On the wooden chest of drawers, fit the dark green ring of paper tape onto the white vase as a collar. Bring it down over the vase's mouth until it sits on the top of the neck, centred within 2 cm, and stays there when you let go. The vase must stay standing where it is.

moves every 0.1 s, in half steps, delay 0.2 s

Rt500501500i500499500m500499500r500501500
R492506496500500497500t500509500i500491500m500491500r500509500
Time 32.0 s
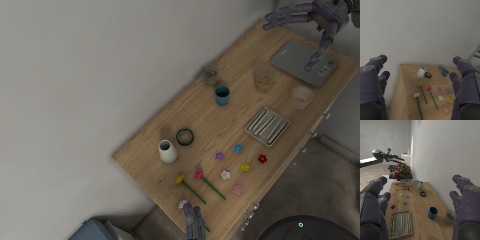C558 R561635391415512448447484583151t522413676i522587676m478587676r478413676e695596359 L470651271463509592587468538152t522588676i522412676m478412676r478588676e583682164

R477516491501502494500t500512500i500488500m500488500r500512500
R456530484501504492500t500511500i500489500m500489500r500511500
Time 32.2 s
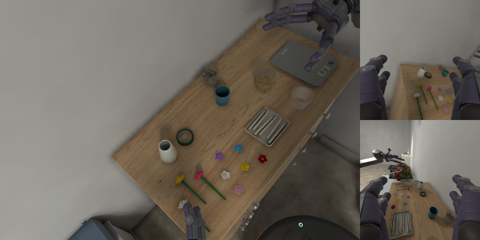C558 R560635391415512448447484583151t522414676i522586676m478586676r478414676e695596359 L470651271463509592587468538152t522588676i522412676m478412676r478588676e583682164

R437542477503506487500t500507499i500490499m500490499r500510499
R427548472504506486500t500505500i500489500m500489500r500511500
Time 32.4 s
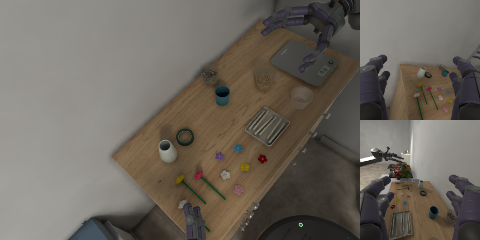C558 R557638390415515449447485584134t522423676i522577676m478577676r478423676e695597360 L470651271463509592587468538152t522588676i522412676m478412676r478588676e583682164

R427550472503506485500t500505500i500489500m500489500r500511500
R438544476504508486500t500507500i500488500m500488500r500512500e479600515
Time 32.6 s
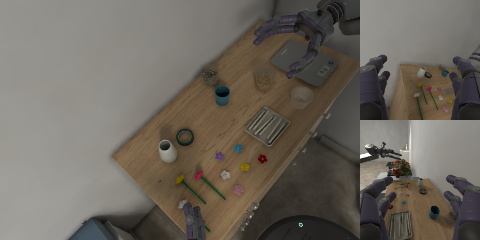C558 R549643387415520451448487585123t522428676i522570676m478570676r478430676e693603362 L470651271463509592586468538152t522588676i522412676m478412676r478588676e583682164

R460526486504506492500t500508500i500489500m500489500r500511500e484556508
R478512492501502494500t500508500i500489500m500489500r500511500
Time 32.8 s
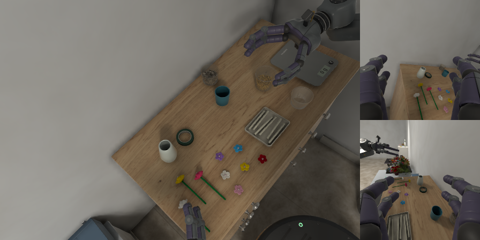C558 R541649384415525453449489585113t522431676i522563676m478563676r478437676e691615364 L470651271463509592586468538152t522588676i522412676m478412676r478588676e583682164

R485510494502502496500t500508500i500495500m500495500r500505500
R486510493502502496500t500509500i500495500m500495500r500505500e491510505
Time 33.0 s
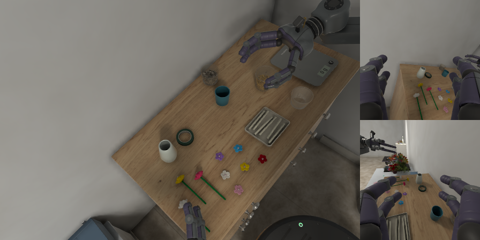C558 R538651383415527455450489586101t522436676i522556676m478556676r478444676e689622365 L470651271463509592587468538152t522588676i522412676m478412676r478588676e583682164

R486510493t500509500e494500505
R485508494500502497500t500503500i500491499m500491499r500509499e492496506
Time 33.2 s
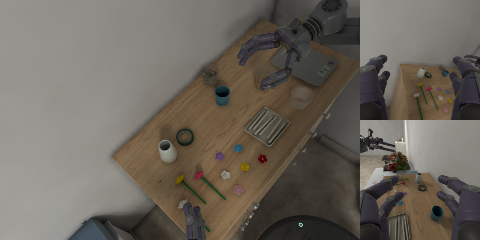C558 R536653382415529455451490587092t522442676i522553676m478553676r478447676e688625366 L470651271463509592587468538152t522588676i522412676m478412676r478588676e583682164

R485508494t500499500i500499500m500499500r500501500e491494508
R485510494500500497500t500504500i500496500m500496500r500504500e489492509
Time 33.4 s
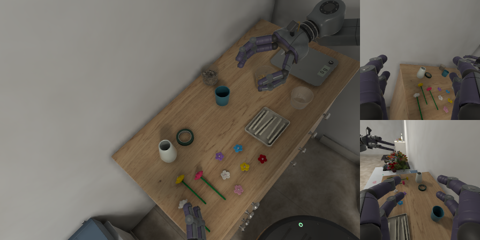C558 R535654382415530456451490587084t522447676i522550676m478550676r478450676e687625366 L470651271463509592587468538152t522588676i522412676m478412676r478588676e583682164

R485510494502502496500t500504500i500503500m500503500r500497500e489490509
R485510494502502496500e489490509
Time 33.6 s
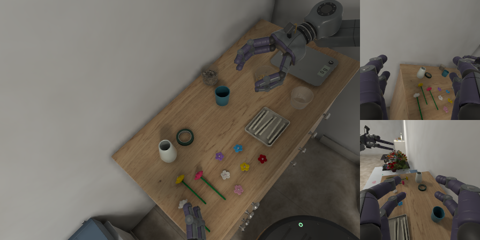C558 R533655381416530456451491587082t522446676i522547676m478547676r478453676e686624367 L470651271463509592587468538152t522588676i522412676m478412676r478588676e582682164

R486510493500502497500e491490508
R485510494500502497500e489490509
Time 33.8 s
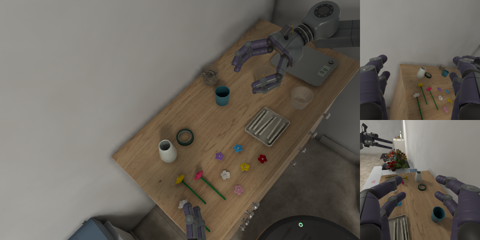C558 R531656380416532457452491587078t522450676i522548676m478548676r478452676e685623368 L470651271463509592587468538152t522588676i522412676m478412676r478588676e583682164

R484512493502502496500e488488510
R482512494502502496500e488488510
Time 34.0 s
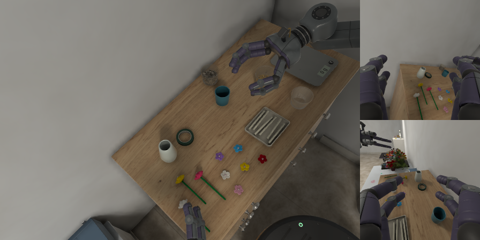C558 R529657380416533457452492587080t522450676i522549676m478549676r478451676e684622369 L470651271463509592587468538152t522588676i522412676m478412676r478588676e583682164

R484512493e483490511
R485512494500502497500e488486510
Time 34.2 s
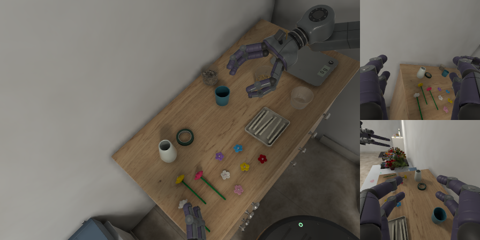C558 R527659379416534458453492588080t522450676i522549676m478549676r478451676e683621370 L470651271463509592587468538152t522588676i522412676m478412676r478588676e583682164

R485512494501502494500e485488510
R484510493e483490511
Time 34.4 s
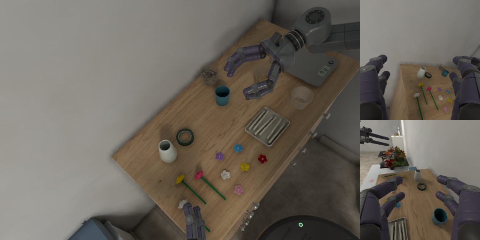C558 R526660378416535458453492588080t522450676i522549676m478549676r478451676e681620371 L470651271463509592587468538152t522588676i522412676m478412676r478588676e583682164

R484512493500502497500e483488511
R484512493502502496500e485488510
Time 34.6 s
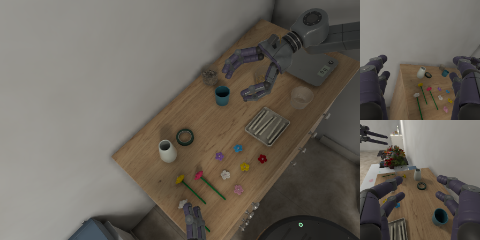C558 R524661378417537459453493588080t522450676i522549676m478549676r478451676e679619372 L470651271463509592587468538152t522588676i522412676m478412676r478588676e583682164

R478514492501502494500e479488512
R464524485501504492500e464478519 Le502500499
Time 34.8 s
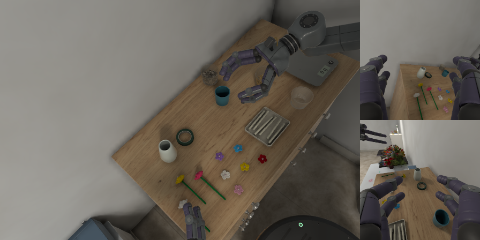C558 R522663377417538459454493588080t522450676i522549676m478549676r478451676e678617373 L470651271463509592587468538152t522588676i522412676m478412676r478588676e583682164

R452534483502504490500e449470524 Le502500499
R444540479504504489500e437466524
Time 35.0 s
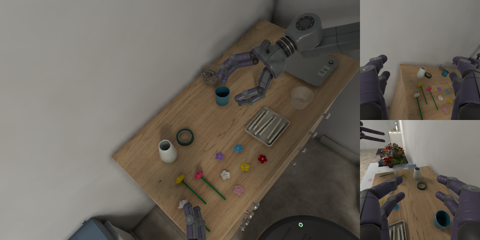C558 R519665376417540460454494589080t522450676i522549676m478549676r478451676e675616374 L470651271463509592587468538152t522588676i522412676m478412676r478588676e583682164

R433550475504506486500e421462527
R423556470504508483500e404462525
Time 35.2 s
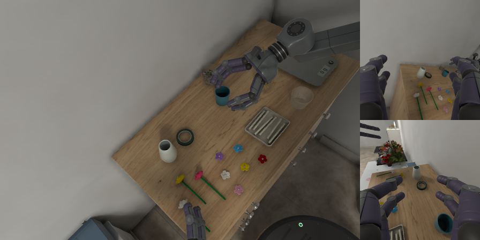C558 R513669374418543461455495589080t522450676i522549676m478549676r478451676e670613377 L470651271462509592586468538152t522588676i522412676m478412676r478588676e583682164

R418560469504508483500e392464519
R416560468503508485500e386470513
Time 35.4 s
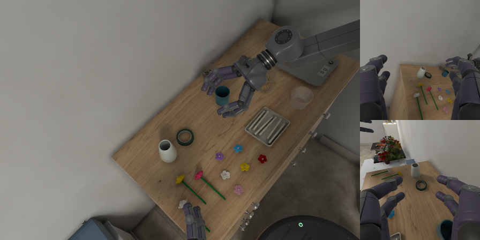C558 R505675371420548464457496590080t522450676i522550676m478550676r478451676e661609380 L470651271463509592587468538152t522588676i522412676m478412676r478588676e583682164

R418560467503508485500e386480506
R425562469504506486500e389488498
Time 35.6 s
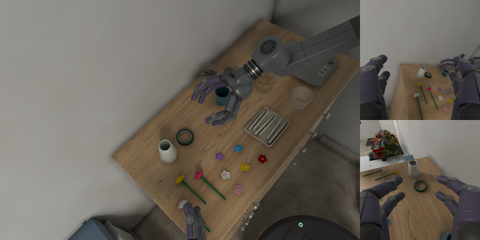C558 R496682368423553466459498591080t522450676i522550676m478550676r478451676e649605382 L470651271463509592586468538152t522588676i522412676m478412676r478588676e582683163

R437556474504506489500e406494492
R451546478502504493500e428502492
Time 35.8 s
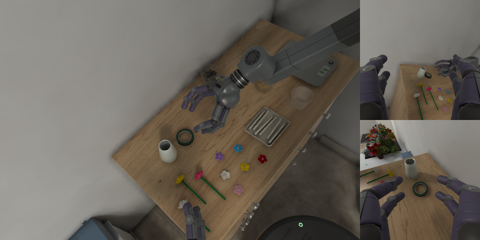C558 R488689364425558469461499592080t522450676i522550676m478550676r478451676e636603383 L470651271463509592587468538152t522588676i522412676m478412676r478588676e583682164

R468532483e456506494
R481518490502502499500
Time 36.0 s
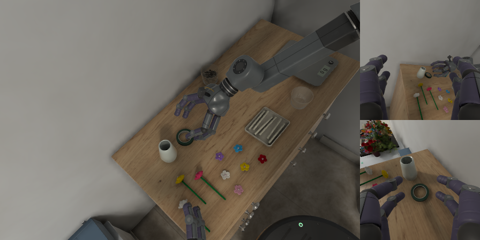C558 R481695362427562470462500593080t522450676i522550676m478549676r478451676e625602382 L470651271463509592586468538152t522588676i522412676m478412676r478588676e582682164

R492510496
hold
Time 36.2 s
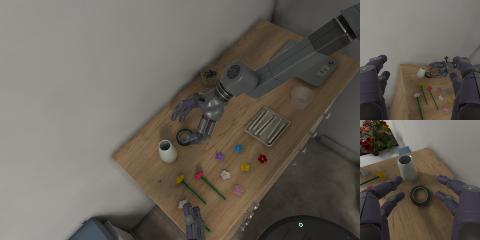C558 R478698361427562471463500593080t522450676i522550676m478549676r478451676e620602382 L470651271463509592587468538152t522588676i522412676m478412676r478588676e583682164

R499502498
hold
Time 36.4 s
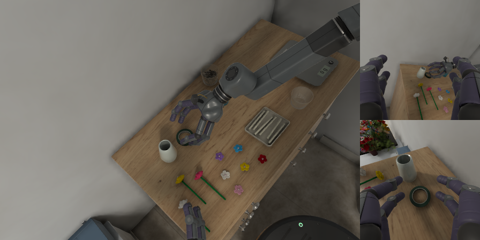C558 R477699361427563472463500593080t522450676i522550676m478549676r478451676e618603381 L470651271463509592587468538152t522588676i522412676m478412676r478588676e583682164

hold
hold
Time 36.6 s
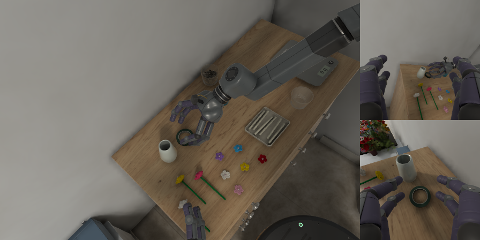C558 R477699360427563472463500593080t522450676i522550676m478549676r478451676e618603381 L470651271463509592587468538152t522588676i522412676m478412676r478588676e583682164

R502502499
R499506498t500501500i500499500m500499500r500501500
R497510500t500502500i500496500m500496500r500504500e490500498
R497510500t500502500e490500498
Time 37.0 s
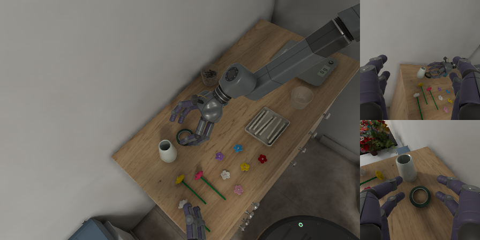C558 R477699360427562472463500593080t522450676i522550676m478549676r478451676e618603381 L470651271463509592587468538152t522588676i522412676m478412676r478588676e583682164

R497510497t500502500e494506499
R497510500t500501500i500499500m500499500r500501500e498514501
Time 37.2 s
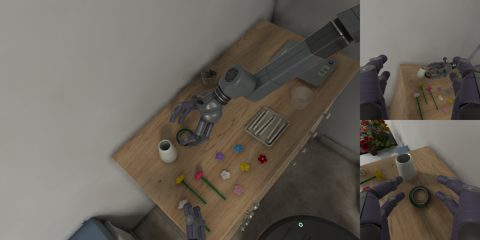C558 R477701360427562471463500593078t522451676i522548676m478548676r478452676e617603381 L470651271463509592587468538152t522588676i522412676m478412676r478588676e582682164

R498510501t500503500i500497500m500497500r500503500e501512502
R500512500t500501500i500500501m500500501r500500501
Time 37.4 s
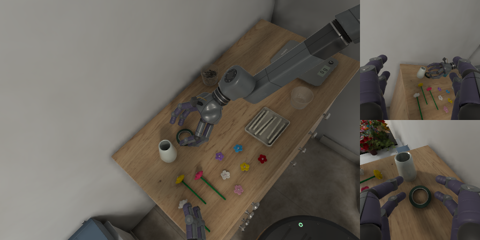C558 R477702360427563471463500593075t522452676i522546676m478546676r478454676e616604381 L470651271463509592587468538152t522588676i522412676m478412676r478588676e582682164

R499512498i500501500m500501500r500499500
R497510500i500501500m500501500r500499500
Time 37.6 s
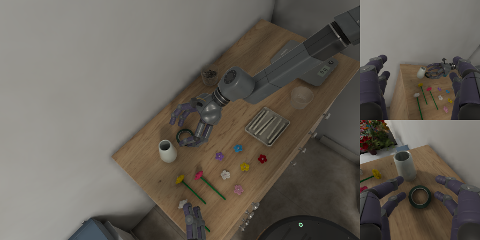C558 R476703360427562472463500593073t522453676i522546676m478546676r478454676e616605381 L470651271463509592587468538152t522588676i522412676m478412676r478588676e582682164

R498510501
R500510500
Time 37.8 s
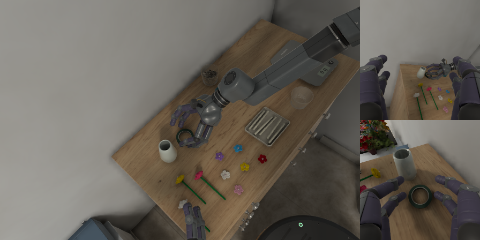C558 R476704360427562471463500593072t522454676i522546676m478546676r478454676e616606381 L470651271463509592587468538152t522588676i522412676m478412676r478588676e582682164

R502510499
R500510500
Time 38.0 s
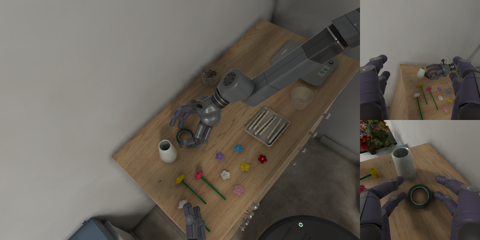C558 R476705360427562472463500593073t522454676i522546676m478546676r478454676e616607381 L470651271463509592587468538152t522588676i522412676m478412676r478588676e582682164

R500512500
R500500500
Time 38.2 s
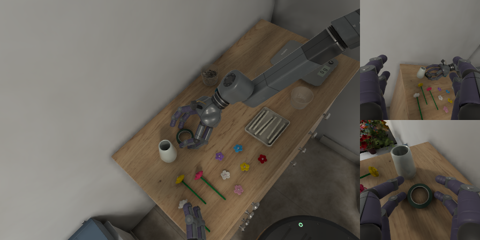C558 R476706360427562471463500593073t522454676i522546676m478546676r478454676e616608381 L470651271463509592587468538152t522588676i522412676m478412676r478588676e582682164

hold
hold
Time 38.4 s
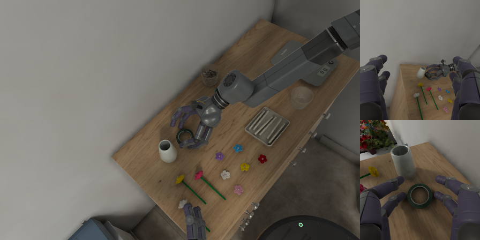C558 R476706360427562471463500593073t522454676i522546676m478546676r478454676e616609381 L470651271463509592587468538152t522588676i522412676m478412676r478588676e583682164

hold
hold
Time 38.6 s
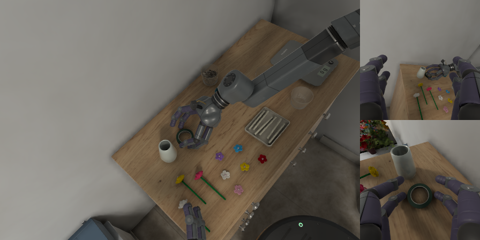C558 R476706360427562471463500593073t522454676i522546676m478546676r478454676e616608381 L470651271463509592587468538152t522588676i522412676m478412676r478588676e583682164

hold
Rt500505500i500495500m500495500r500505500
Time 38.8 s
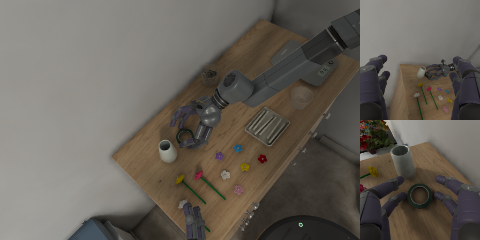C558 R476706360427562471463500593073t522454676i522546676m478546676r478454676e615608381 L470651271463509592587468538152t522588676i522412676m478412676r478588676e582682164

hold
Rt500505500i500495500m500495500
Rt500505500i500495500m500495500r500505500
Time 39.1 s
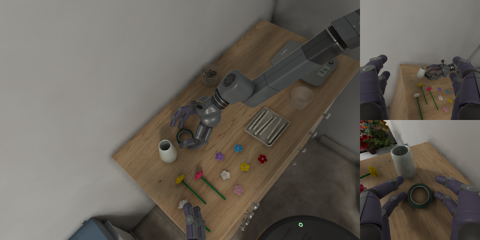C558 R476706360427562471463500593071t522455676i522545676m478545676r478455676e616608381 L470651271463509592587468538152t522588676i522412676m478412676r478588676e583682164

Rt500505500i500495500m500495500r500505500
Ri500496500r500505500
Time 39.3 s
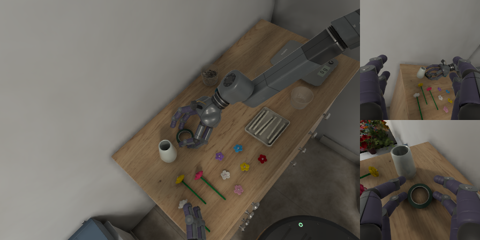C558 R476706360427562471463500593064t522459676i522542676m478542676r478458676e616608381 L470651271463509592587468538152t522588676i522412676m478412676r478588676e583682164

Rr500503499
hold
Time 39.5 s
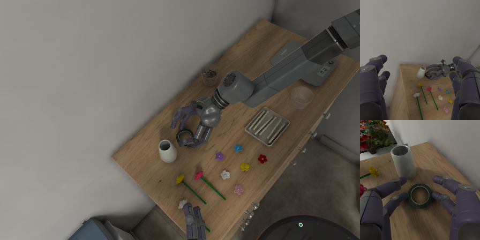C558 R476706360427562471463500593057t522462676i522539676m478540676r478459676e616608381 L470651271463509592587468538152t522588676i522412676m478412676r478588676e583682164

R500500500t500500499
Rr500503500
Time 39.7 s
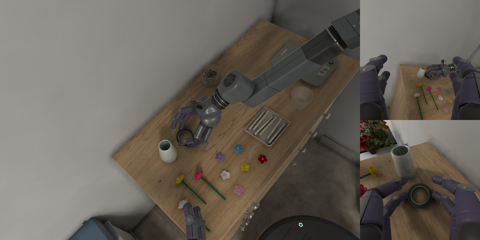C558 R476706360427562471463500593054t522463676i522537676m478540676r478459676e616608381 L470651271463509592587468538152t522588676i522412676m478412676r478588676e583682164

hold
hold
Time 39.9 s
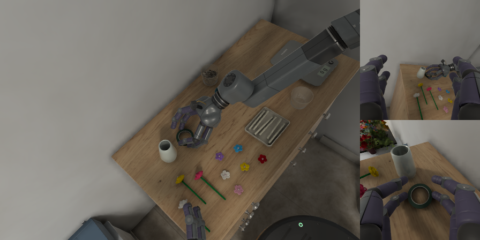C558 R476706360427562472463500593054t522464675i522537676m478539676r478459675e616608381 L470651271463509592587468538152t522588676i522412676m478412676r478588676e583682164

R499484498500502500500
R497464497500506500500
R494442492500510500500e503444495
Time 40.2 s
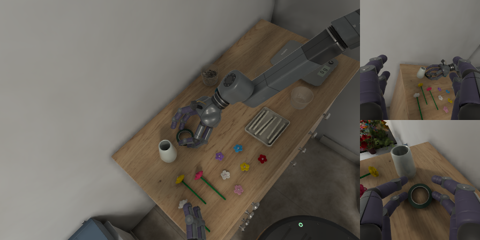C558 R476706360427562472463500593054t522463675i522537676m478539676r478459676e616608381 L470651271463509592587468538152t522588676i522412676m478412676r478588676e582682164

R491424486500514500500
R486416483500520500500
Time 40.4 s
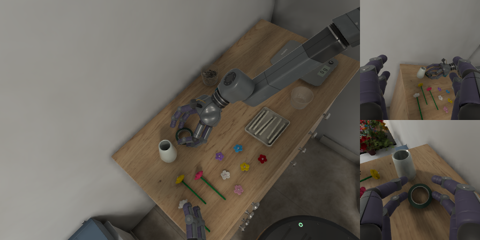C558 R476703360427562473465500594054t522463675i522537676m478539676r478459676e616605381 L470651271463509592587468538152t522588676i522412676m478412676r478588676e582682164

R479418478500524500500e512464495
R473434468500526500500e504506502
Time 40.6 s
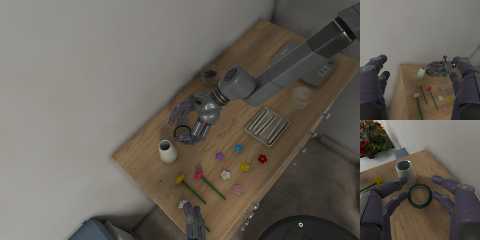C558 R475694359425562477470500595054t522463675i522537676m478539676r478459676e617598380 L470651271463509592587468538152t522588676i522412676m478412676r478588676e582682164

R470456460500530497500e496550508
R467480460502530499500e486574509
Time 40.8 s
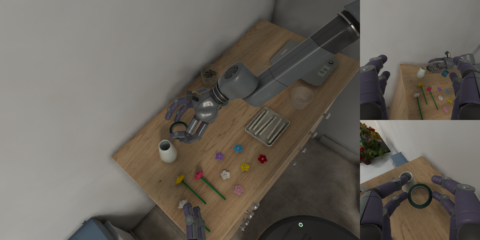C558 R472685357423562484479500598054t522463675i522537676m478539676r478459676e618594380 L470651271463509592587468538152t522588676i522412676m478412676r478588676e582682164

R467496463501528502500e474578503
R470502467500524503500e469572497
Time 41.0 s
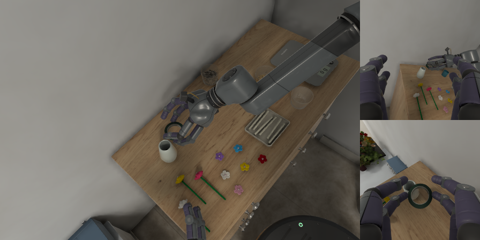C558 R469680352423563492490500600054t522463675i522537676m478539676r478459676e618599381 L470651271463509592587468538152t522588676i522412676m478412676r478588676e582682164

R477506472500520503500e469562494
R483510480500512500500e479552494
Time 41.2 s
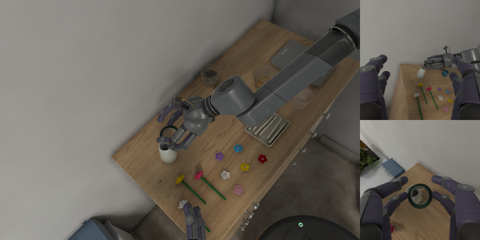C558 R465679348422563501501500600054t522463675i522537676m478539676r478459676e615607381 L470651271463509592587468538152t522588676i522412676m478412676r478588676e582682164

R490510488500506500500e485536494
R496508495e499524498
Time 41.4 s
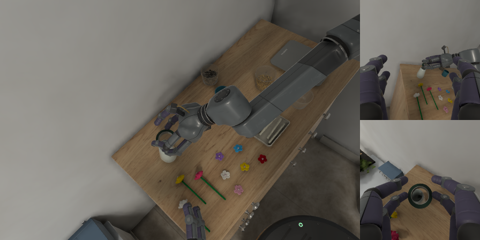C558 R463680346422563507509500600054t522463675i522537676m478539676r478459676e612613380 L470651271463509592587468538152t522588676i522412676m478412676r478588676e582682164

R499504498e499520498
hold
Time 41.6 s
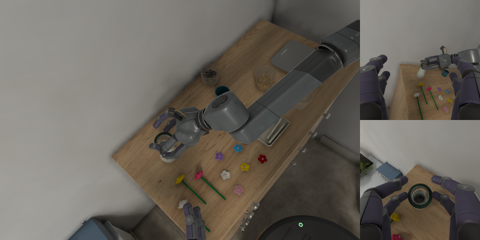C558 R462681344423563509511500599054t522463675i522537676m478539676r478459676e610618380 L470651271463509592587468538152t522588676i522412676m478412676r478588676e582682164

hold
hold
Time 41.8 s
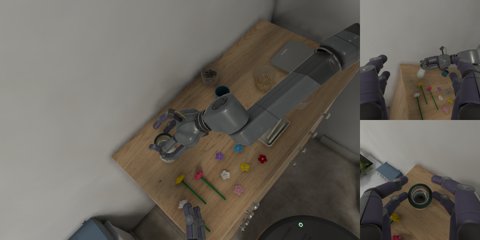C558 R461682344423563509512500599054t522463675i522537676m478539676r478459676e610620380 L470651271463509592586468538152t522588676i522412676m478412676r478588676e582683163

hold
hold
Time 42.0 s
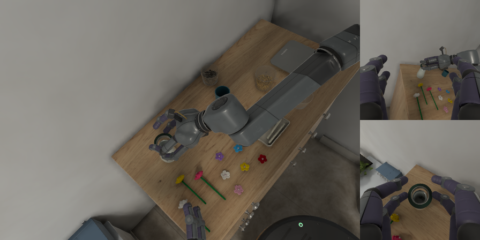C558 R461682344423563509512500599054t522463675i522537676m478539676r478459676e610620380 L470651271463509592587468538152t522588676i522412676m478412676r478588676e582682164

hold
R499504498e499512498
R499510498e500526497
R500514500e500526497
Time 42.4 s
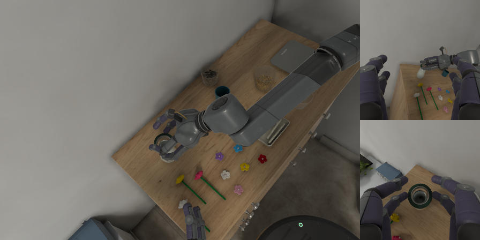C558 R461682344423563509512500599054t522463675i522537676m478539676r478459676e610620380 L470651271463509592587468538152t522588676i522412676m478412676r478588676e582682164

R500512500e503526497
R499508498e503524497
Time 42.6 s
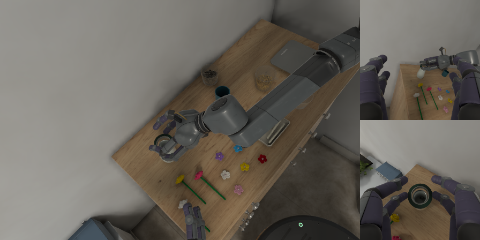C558 R461683344423563509512500599054t522463675i522537676m478539676r478459676e610623379 L470651271463509592587468538152t522588676i522412676m478412676r478588676e583682164

R502508499e503520497
Re503520497
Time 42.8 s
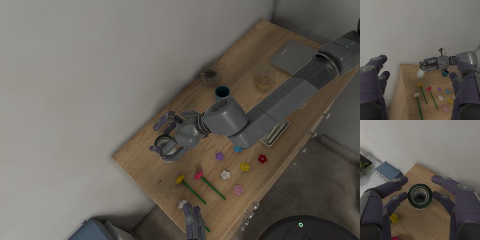C558 R461684344423563509512500599054t522463675i522537676m478539676r478459676e610625379 L470651271463509592587468538152t522588676i522412676m478412676r478588676e582682164

R500504500
hold
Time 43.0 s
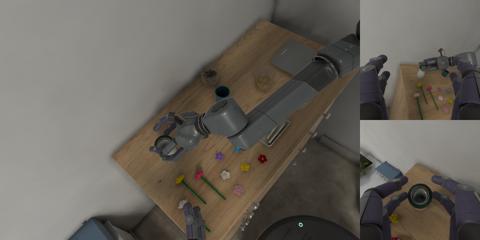C558 R461685344423563509511500599054t522463675i522537676m478539676r478459676e611628379 L470651271463509592587468538152t522588676i522412676m478412676r478588676e583682164

hold
hold
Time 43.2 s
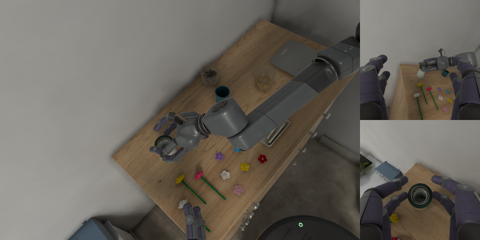C558 R461685344423563509512500599054t522463675i522537676m478539676r478459676e611629379 L470651271463509592587468538152t522588676i522412676m478412676r478588676e582682164

hold
R500500500
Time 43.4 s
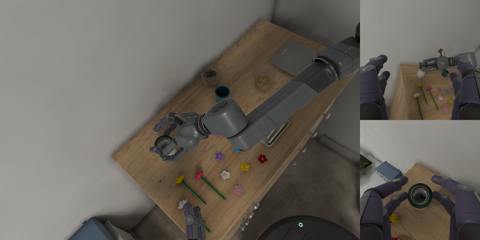C558 R461686344423563509511500599054t522463675i522537676m478539676r478459676e611629379 L470651271463509592587468538152t522588676i522412676m478412676r478588676e582682164

Rt500499501i500501500m500498500r500502500
Rt500498501i500502500m500500499r500501500
Rt500497501i500504500m500501500r500500501
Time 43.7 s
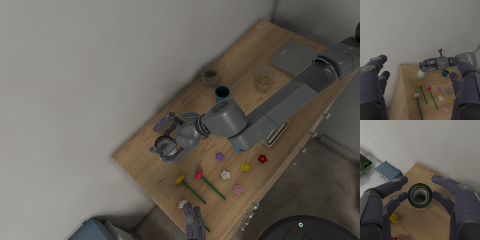C558 R461686344423563509511500599054t522463675i522537676m478539676r478459676e611629379 L470651271463509592587468538152t522588676i522412676m478412676r478588676e582682164

Rt500497500r500500501
Rr500501500
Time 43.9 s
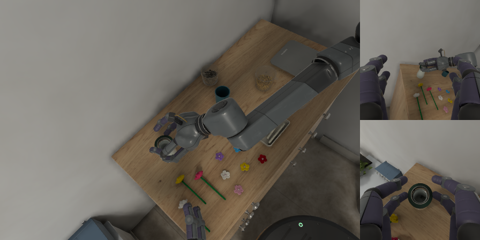C558 R461686344423563509511500599057t522462676i522538676m478540676r478459676e611629379 L470651271463509592587468538152t522588676i522412676m478412676r478588676e582682164

Rt500498500i500503500m500502500r500499500
Rt500498500i500502500r500499499
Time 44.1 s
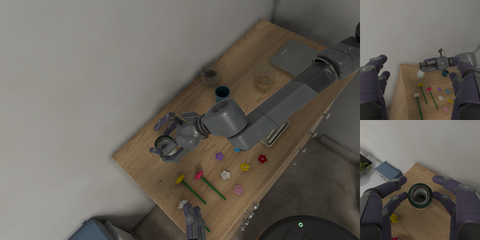C558 R461686344423563509511500599061t522460676i522540676m478541676r478459677e611629379 L470651271463509592587468538152t522588676i522412676m478412676r478588676e582682164

Rt500497500i500503500m500503500r500497500
Rm500502500
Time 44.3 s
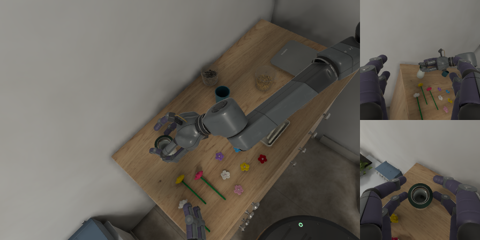C558 R461686344423563509511500599063t522459676i522541676m478542676r478459676e611629379 L470651271463509592587468538152t522588676i522412676m478412676r478588676e582682164

Rt500497500i500503500m500503500r500497500
Rt500495500i500506500m500505500r500494500
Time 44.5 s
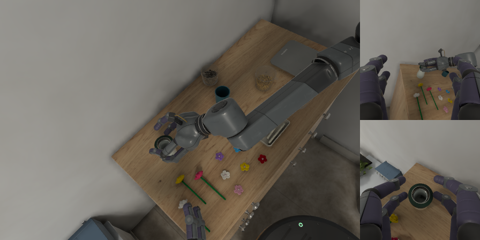C558 R461686344423563509511500599066t522457676i522542676m478543676r478457676e611629379 L470651271463509592587468538152t522588676i522412676m478412676r478588676e582682164

Rt500495500m500505500
hold
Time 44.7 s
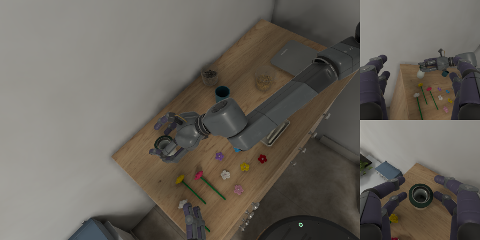C558 R461686344423563509511500599069t522456676i522544676m478544676r478456676e611629379 L470651271463509592587468538152t522588676i522412676m478412676r478588676e582682164

Rt500497500i500503500m500503500r500497500
R503490500t500490500i500510500m500511500r500490500
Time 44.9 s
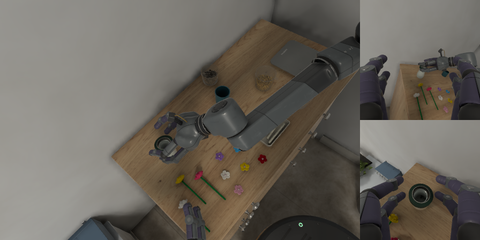C558 R461686344423563509511500599076t522452676i522548676m478548676r478452676e611629379 L470651271463509592587468538152t522588676i522412676m478412676r478588676e582682164

R507476499t500487500i500513500m500513500r500487500
R514460499
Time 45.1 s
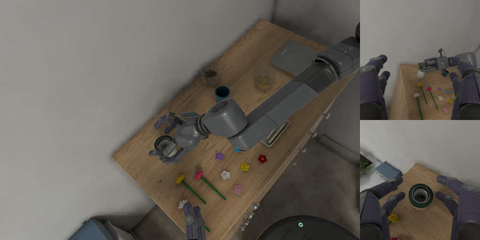C558 R461685344423563509511500599080t522450676i522549676m478549676r478450676e611629379 L470651271463509592587468538152t522588676i522412676m478412676r478588676e582682164

R522448498
R536438496
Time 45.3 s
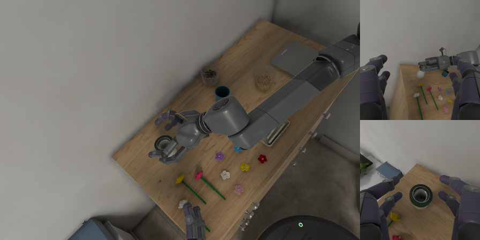C558 R462682344423563509511500599098t522441676i522558676m478559676r478441676e612628379 L470651271463509592587468538152t522588676i522412676m478412676r478588676e582682164

R547436495e543466514
R553442495e547466513
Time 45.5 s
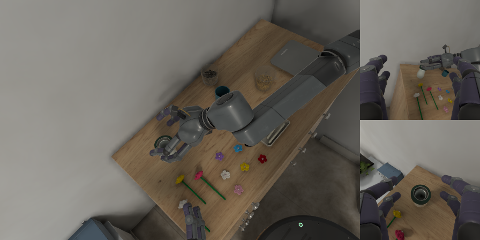C558 R465676343422562509511500599103t522438676i522561676m478561676r478439676e614626380 L470651271463509592587468538152t522588676i522412676m478412676r478588676e582682164

R552452494e545474510
R537466495
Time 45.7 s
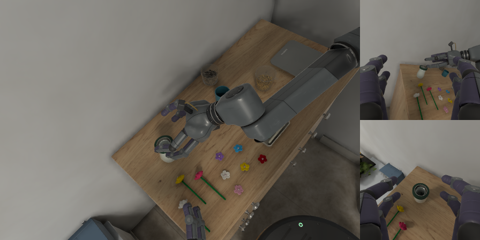C558 R471669343422562509511500599104t522438676i522561676m478561676r478439676e619623382 L470651271463509592587468538152t522588676i522412676m478412676r478588676e582682164

R523478497
R510488500
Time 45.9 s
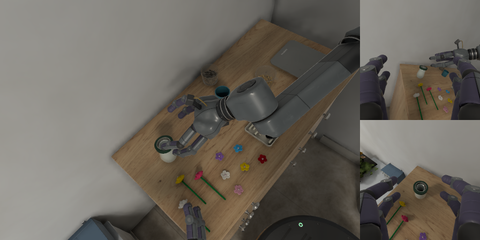C558 R476664342422562509511500599104t522438676i522561676m478561676r478439676e624620383 L470651271463509592587468538152t522588676i522412676m478412676r478588676e582682164

hold
hold
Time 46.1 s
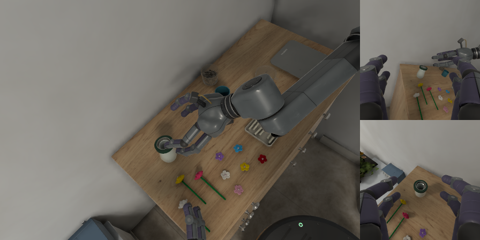C558 R478662342422562509511500599104t522438676i522561676m478561676r478439676e627619383 L470651271463509592587468538152t522588676i522412676m478412676r478588676e582682164

hold
hold
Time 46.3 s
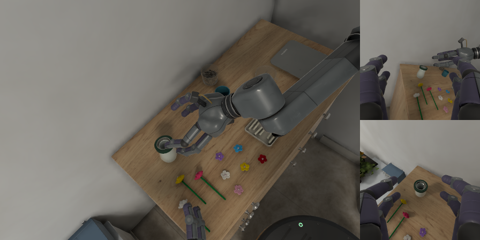C558 R478662342422563509511500599104t522438676i522561676m478561676r478439676e627618383 L470651271463509592587468538152t522588676i522412676m478412676r478588676e582682164

hold
hold
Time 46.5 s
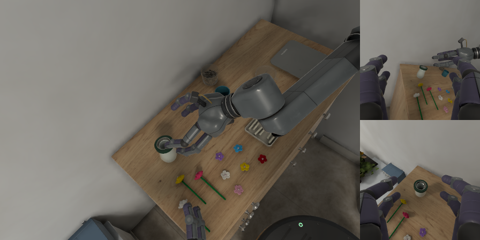C558 R478662342423563509511500599104t522438676i522561676m478561676r478439676e627618383 L470651271463509592587468538152t522588676i522412676m478412676r478588676e582682164

hold
hold
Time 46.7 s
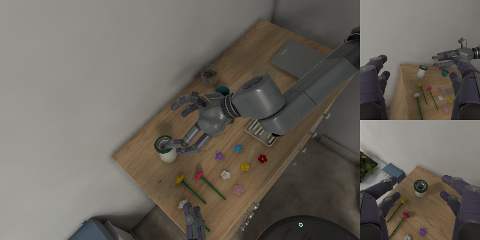C558 R478662342423563509511500599104t522438676i522561676m478561676r478439676e627618383 L470651271463509592587468538152t522588676i522412676m478412676r478588676e582682164

hold
hold
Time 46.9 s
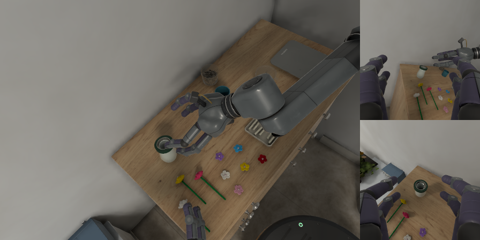C558 R478662342423563509511500599104t522438676i522561676m478561676r478439676e627618383 L470651271463509592587468538152t522588676i522412676m478412676r478588676e582682164

done
